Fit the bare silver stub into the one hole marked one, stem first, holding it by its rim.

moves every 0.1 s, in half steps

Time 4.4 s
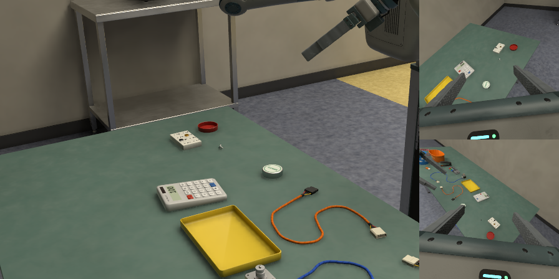C523 R516561666466553423407495537128e517588769 L555591581427564522536509593128e646607522

R502498502 L502498502500500500489
L487512513499498492500e451508508
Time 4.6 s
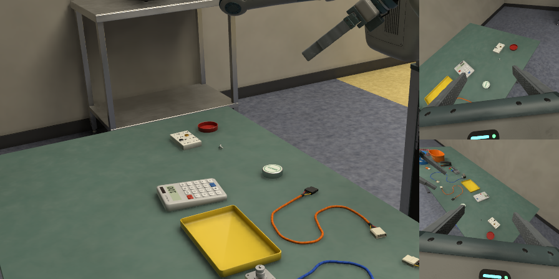C523 R516561666466553423407495537128e517588769 L555591581427564522536509593117e646607522

L464536529496498478500e392506520
L440560546492496467489e351500531
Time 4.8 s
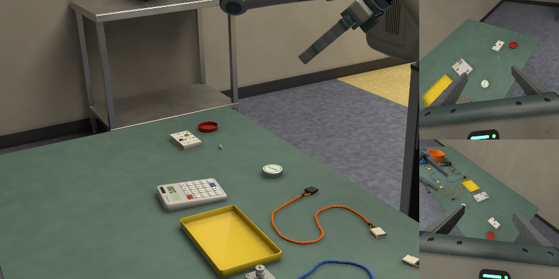C523 R517561666466553423407495538128e517588769 L552595583431569521536507593106e640608523

L426574554489496461500e351476529
L423584558487494459489e368454524
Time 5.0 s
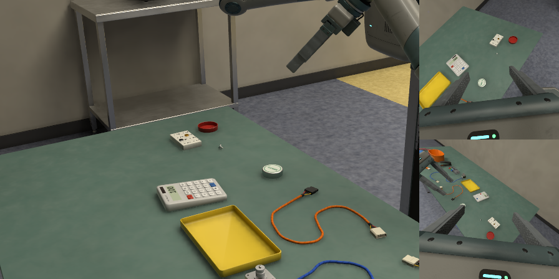C523 R516561666466553423407495538128e517588769 L545601588439577518536506593095e627607526

L427588557489494459500e386442521
L432592553489494461488e394450528
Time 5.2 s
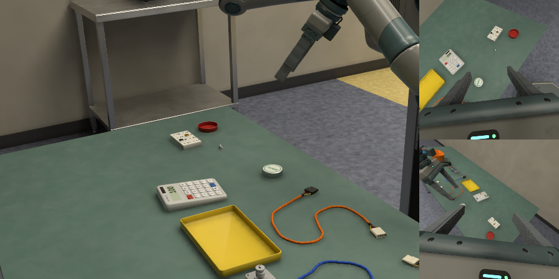C523 R516561666466553423407495538128e517588769 L539609592449585515535505594083e617602527

L434594549491494461500e399458534
L434598549491496461489e400466542
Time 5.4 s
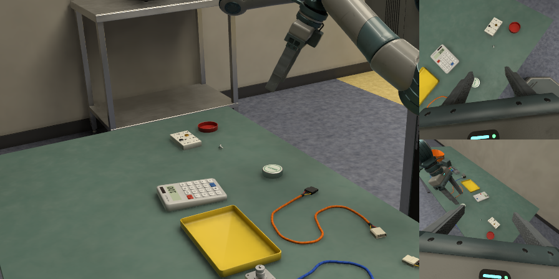C523 R516561666466553423407495538128e517588769 L534617596459590511534504594072e609598530

L434598547491496463500e402474551
L436600547491496463489e401490563
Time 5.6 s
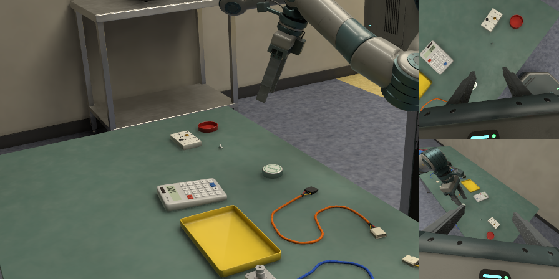C523 R516561666466553423407495538128e517588769 L528625600469595508533503594061e600596534

L438602547491494463500e403488567
L438602545491494463489e404496575
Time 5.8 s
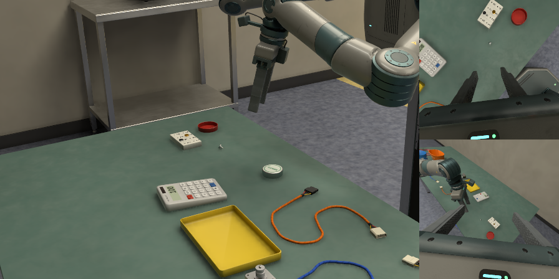C523 R516561666466553423407495538128e517588769 L523634604480598505532501595050e592595539

L440602544491494463500e405502583
L447594540491496465500e413496582
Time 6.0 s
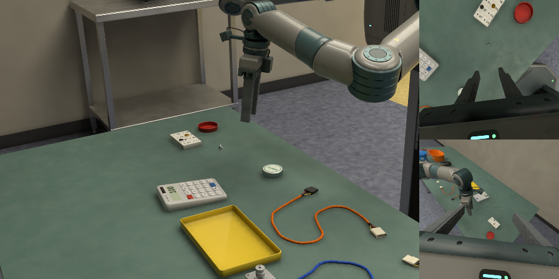C523 R516561666466553423407495538128e517588769 L518642608491600502531501595050e584594546

L455582535492496469500e424494578
L468560526494496477500
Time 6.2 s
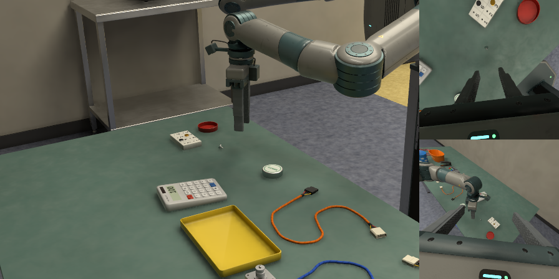C523 R516561666466553423407495538128e517588769 L514649611500600500530500595050e577594553

L483534515
hold
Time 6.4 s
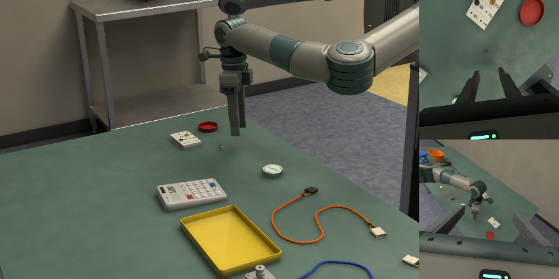C523 R516561666466553422407495538128e517588769 L512652612504600498529500596050e574594557

hold
hold
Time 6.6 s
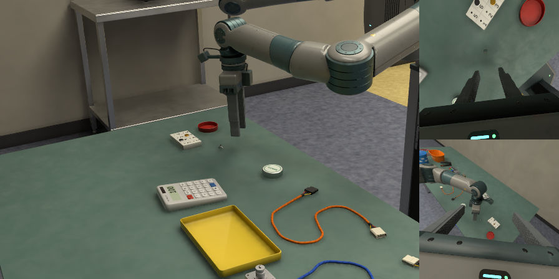C523 R516561666466553422407495537128e517588769 L512652612504600498529500596050e574594557

hold
hold
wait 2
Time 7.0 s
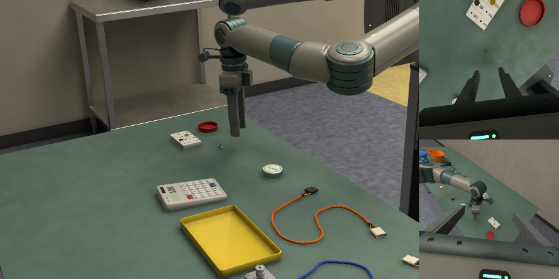C523 R516561666466553422407495537128e517588769 L512652612503600499529500596050e574594557

hold
hold
L465510507500500500491
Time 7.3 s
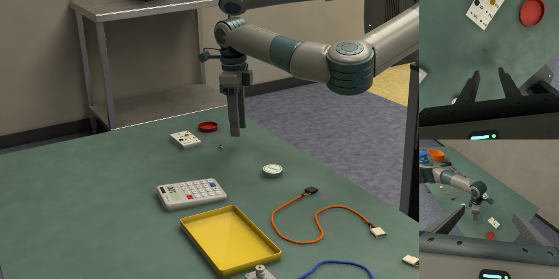C523 R516561666466553422407495537128e517588769 L512652612503600499529500596050e574594557

L431522517500498500482
L412530521
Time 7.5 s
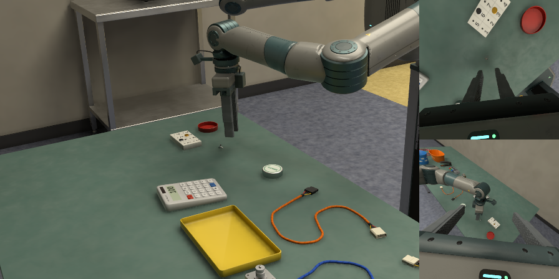C523 R516561666466553423407495538128e517588769 L506654613504600499528500596032e571594561

L420528520
L449516512
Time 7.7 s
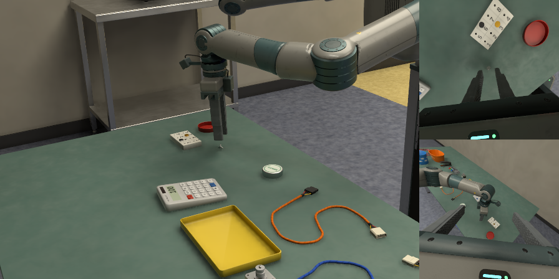C523 R516561666466553423407495538128e517588769 L499657615504600499528500596032e567594567

L475506506
hold
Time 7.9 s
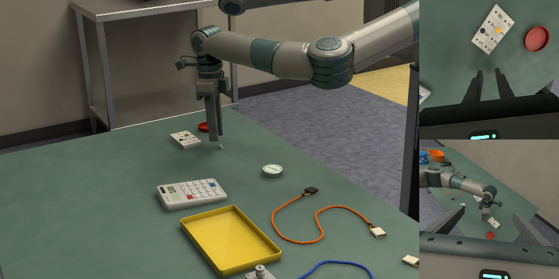C523 R516561666466553422407495537128e517588769 L497657616504600499528500596032e565594569

hold
hold
hold
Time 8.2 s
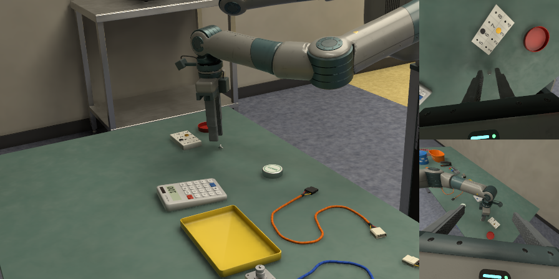C523 R516561666466553422407495537128e517588769 L497657616503600499528500596032e565594569

L502512498500500500497
L502522498500500500496
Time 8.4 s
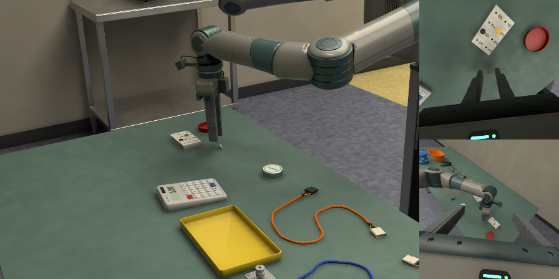C523 R516561666466553422407495537128e517588769 L497658616503600499528500596032e565594569

L504530498
L502528500
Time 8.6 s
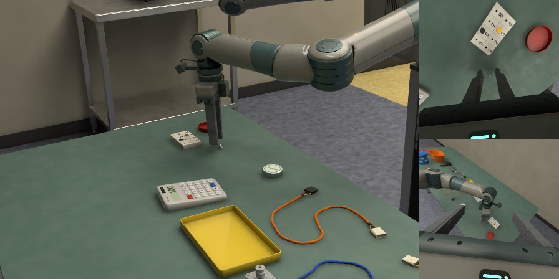C523 R516561666466553422407495537128e517588769 L497660616504600499528500596032e566596570

L502520500
L502514500500500500497
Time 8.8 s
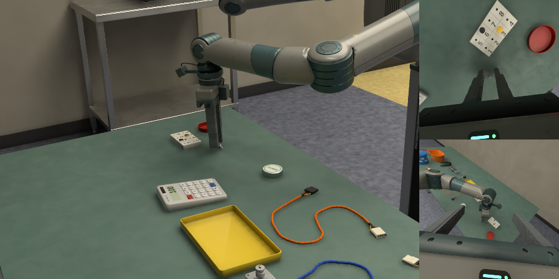C523 R516561666466553422407495537128e517588769 L497663616504600499528500596028e566597570

hold
L502504498500500500497
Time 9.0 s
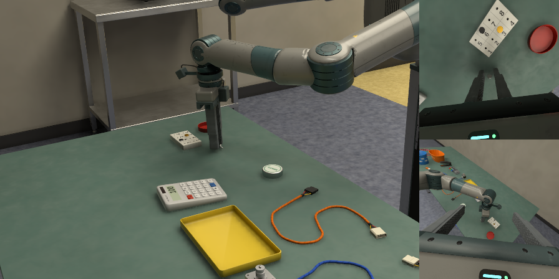C523 R516561666466553422407495537128e517588769 L497664616504600498528500596025e566597570

hold
L502500498500500500497
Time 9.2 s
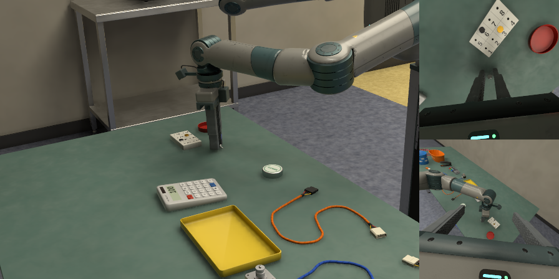C523 R516561666466553422407495537128e517588769 L497664616504600498528500596022e566597570

hold
L504498500502500502497
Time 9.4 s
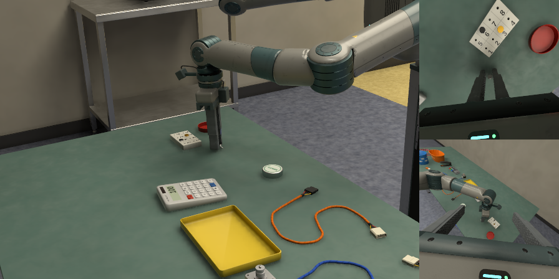C523 R516561666466553422407495537128e517588769 L497664615504600498528500596019e566597570

hold
L504498500500500500497
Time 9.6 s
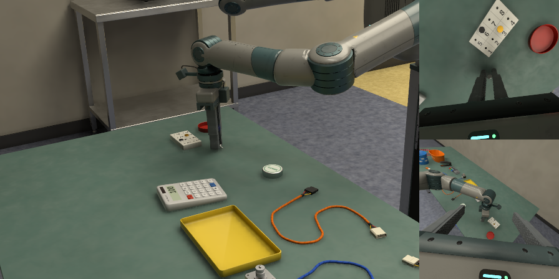C523 R516561666466553422407495537128e517588769 L497664616503600499528500596016e566597570

L502498500500500500500
L502498500500500500497
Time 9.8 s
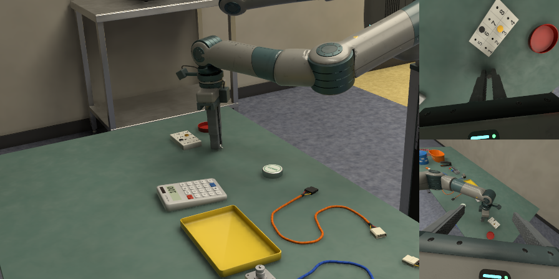C523 R516561666466553422407495537128e517588769 L497664616504600499528500596013e566597570

hold
hold
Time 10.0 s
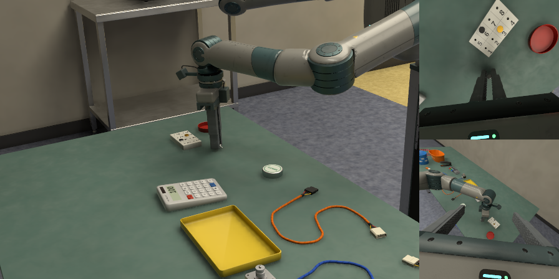C523 R516561666466553422407495537128e517588769 L497664616503600499528500596012e566597570

L502498498500500500496
L502498500500500500509
hold
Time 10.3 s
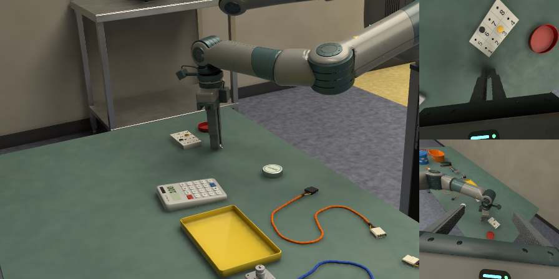C523 R516561666466553422407495537128e517588769 L497664616504600499528500596012e566597570

hold
hold
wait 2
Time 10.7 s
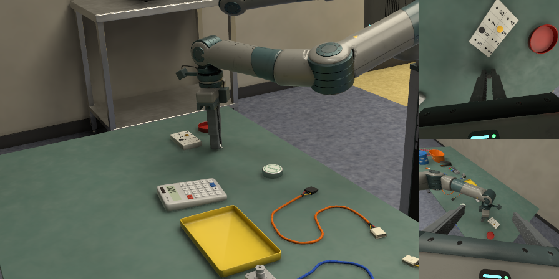C523 R516561666466553422407495537128e517588769 L497664616504600499528500596012e566597570

L496476502505500516504
L490458503510502531500
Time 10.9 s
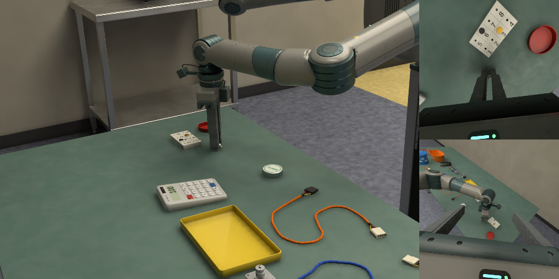C523 R516561666466553422407495537128e517588769 L496663616502600499528500596012e566597569

L484446505513504543500
L481446509516504547500
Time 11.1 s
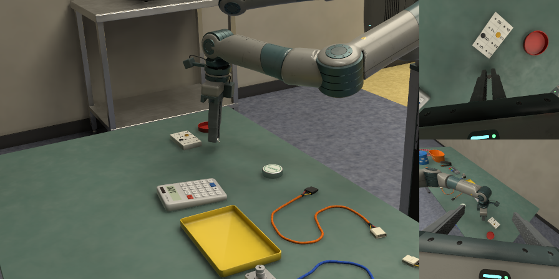C523 R516561666466553422407495537128e517588770 L495658616487599503529501596011e570597564

L475454510516504547500
L471460512516504547500
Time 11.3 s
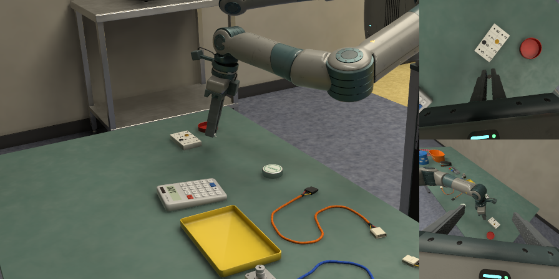C523 R516561666466553422407495537128e517588770 L492654617473596508530500595011e574598558

L467470513516504547500
L467476515516504547500
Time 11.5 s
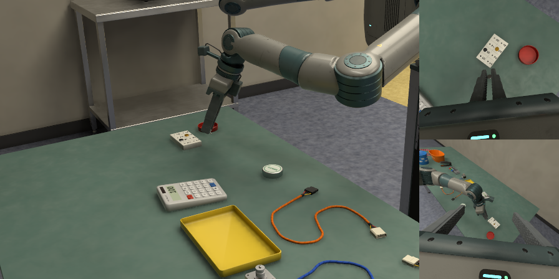C523 R516561666466553422407495537128e517588770 L490652618464593512531500595011e578600555

L467482515516504549500
L467488513516504549500
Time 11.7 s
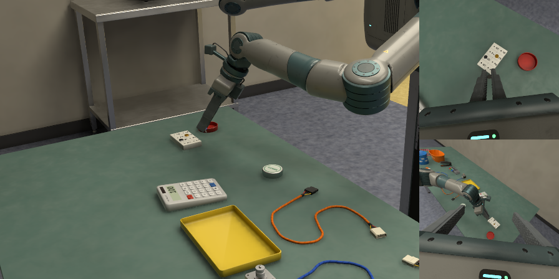C523 R516561666466553422407495537128e517588770 L486651620449584517532500595011e582603552

L469496512514504549500
L471502512514504549500
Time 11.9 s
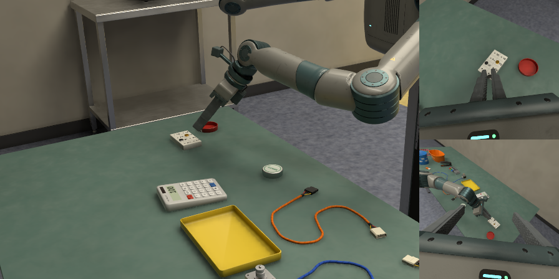C523 R516561666466553422407495537128e517588769 L484651621439576521533500594011e586608550

L473510512516504549500
L479512510516504547500
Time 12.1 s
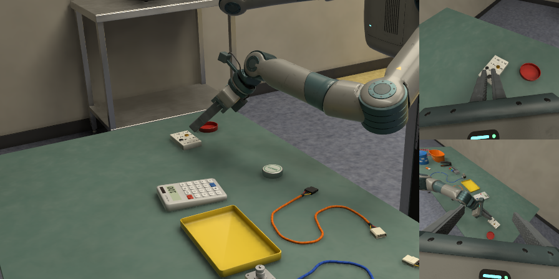C523 R516561666466553422407495537128e517588769 L481652622429566526534501594011e591614549

L487510507511502535500
L496504502
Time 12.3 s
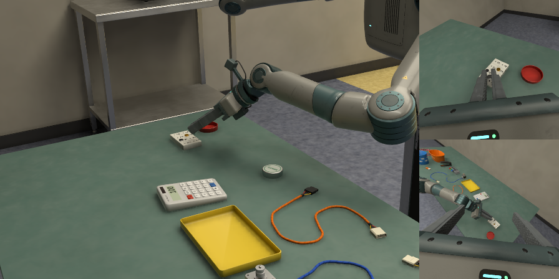C523 R516561666466553422407495537128e517588769 L480653622423557528535501594011e596620549

hold
hold
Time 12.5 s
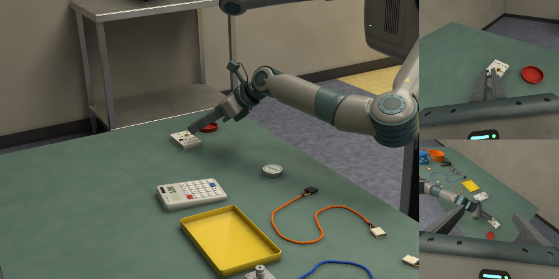C523 R516561666466553422407495537128e517588769 L480653622422556528535501594011e597622549

hold
hold
L502506498
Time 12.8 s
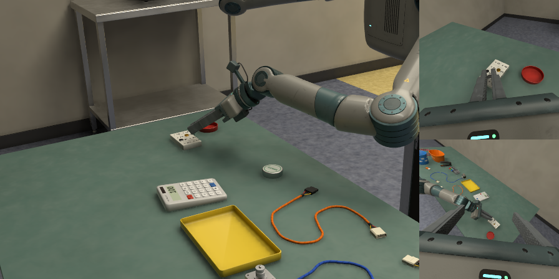C523 R516561666466553422407495537128e517588769 L480653622422556528535501594011e597622549

L502512494
L502516494
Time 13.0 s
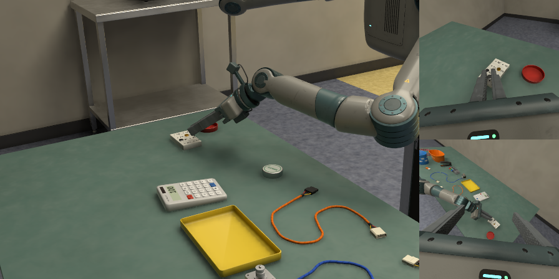C523 R516561666466553422407495537128e517588769 L480654622422556528535501594011e598623549

L502516494
L500512498
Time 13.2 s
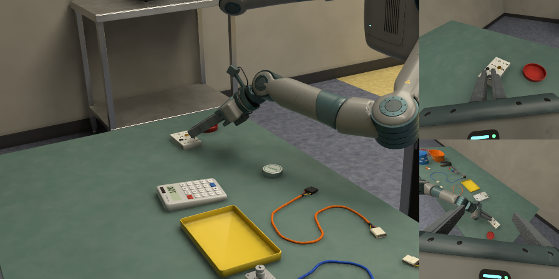C523 R516561666466553422407495537128e517588769 L480655621422556528535501594011e598623549

L500510500
L500506502
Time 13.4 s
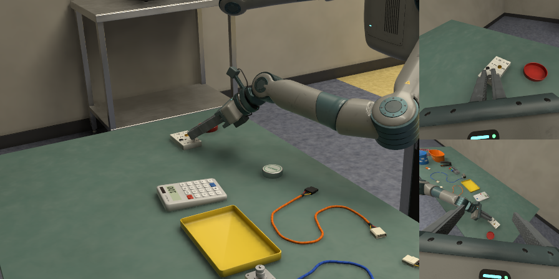C523 R516561666466553422407495537128e517588769 L480657621422556528535501594011e598624549

L500506502
L500504500
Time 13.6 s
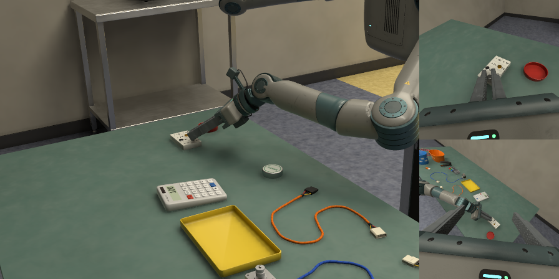C523 R516561666466553422407495537128e517588769 L479657622422556528535501594011e598624549

L500504500
hold
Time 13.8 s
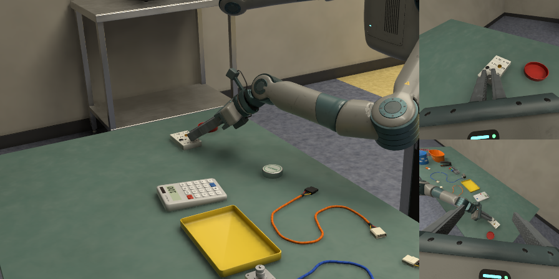C523 R516561666466553422407495537128e517588769 L479658621422556528535501594011e598624550

L502502500
hold
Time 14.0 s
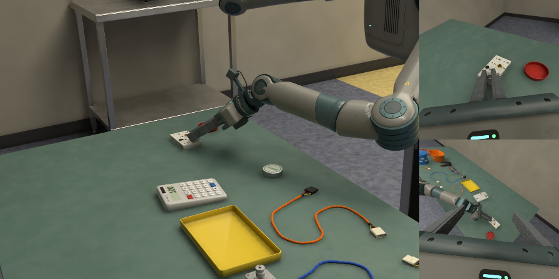C523 R516561666466553422407495537128e517588769 L479658621422556528535501594011e598624550

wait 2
L504500500
L504502500
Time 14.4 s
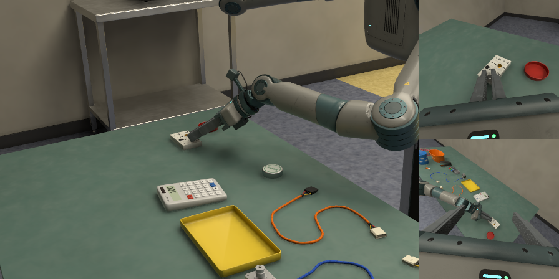C523 R516561666466553422407495537128e517588769 L479658621422556528535501594011e599625550

hold
L502500500500500500510
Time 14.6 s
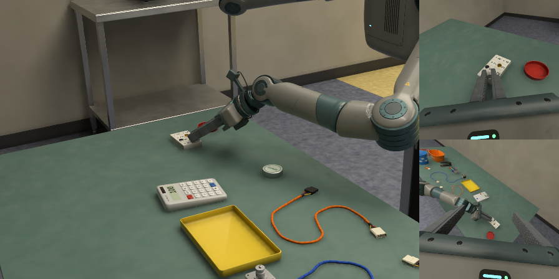C523 R516561666466553422407495537128e517588769 L480659622422556528535501594011e599625550

L502500500500500500508
hold
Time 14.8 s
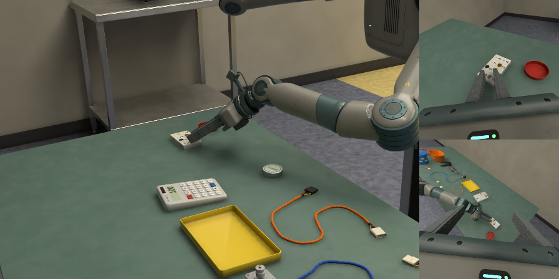C523 R516561666466553422407495537128e517588769 L479659621422556528535501594021e599625550

L502498500
hold
L502490500
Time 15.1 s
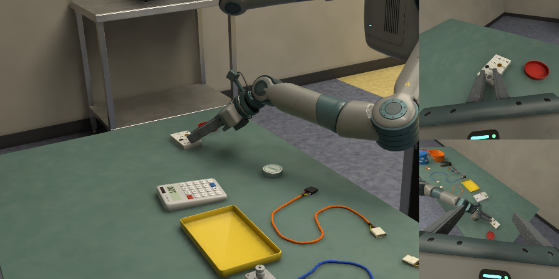C523 R516561666466553422407495537128e517588769 L479659622422556528535501594019e599625550

L504478498500500500510
L519442493e498466476
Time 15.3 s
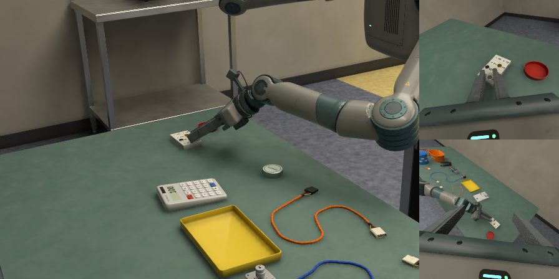C523 R516561666466553422407495537128e517588769 L480658621422556528535501594025e599625550

L539406487500500500525
L562384479
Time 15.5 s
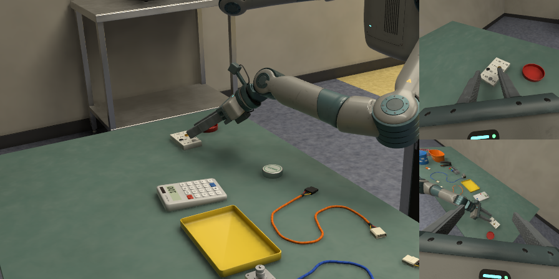C523 R516561666466553422407495537128e517588769 L482651621422556528535501594050e599621547

L572386475
L558418480
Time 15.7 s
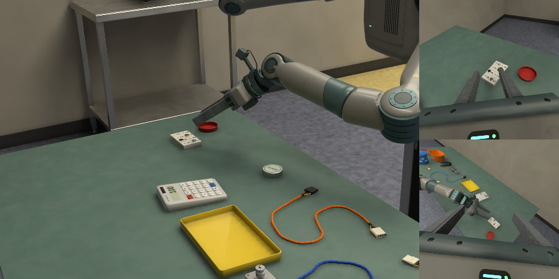C523 R516561666466553422407495537128e517588769 L487642618422556528534501594050e601616542

L533456490
hold
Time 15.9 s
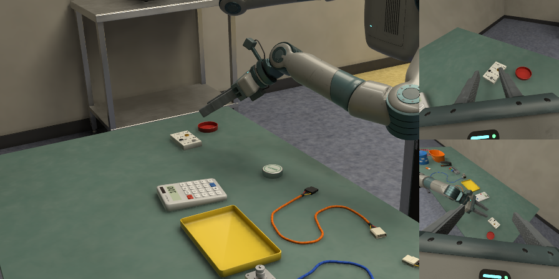C523 R517561666466553422407495537128e517588769 L491637617422556528535501594050e603614540

hold
hold
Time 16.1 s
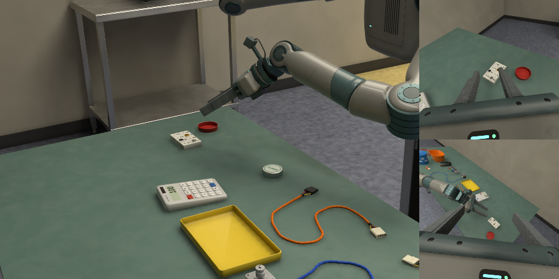C523 R516561666466553423407495537128e517588769 L491636617422556528535501594050e603614539

hold
hold
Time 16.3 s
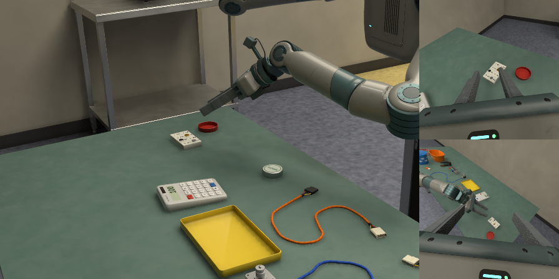C523 R516561666466553422407495537128e517588769 L491636617422556528535501594050e603614539

hold
hold
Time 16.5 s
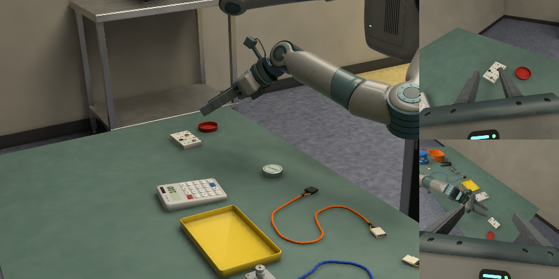C523 R516561666466553422407495537128e517588769 L491636617422556528535501594050e603614539

hold
hold
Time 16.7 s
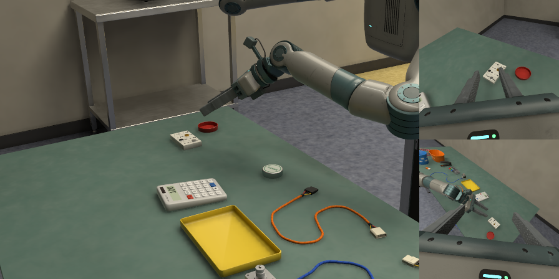C523 R516561666466553423407495537128e517588769 L491636617422556528535501594050e603614539

hold
hold
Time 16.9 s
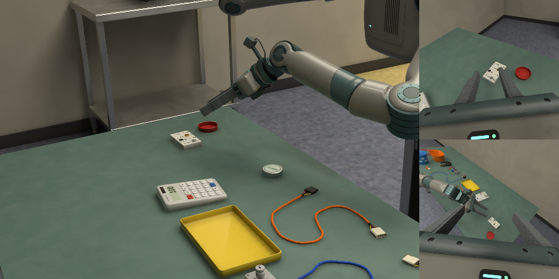C523 R516561666466553423407495537128e517588769 L491636617422556528535501594050e603614539

done
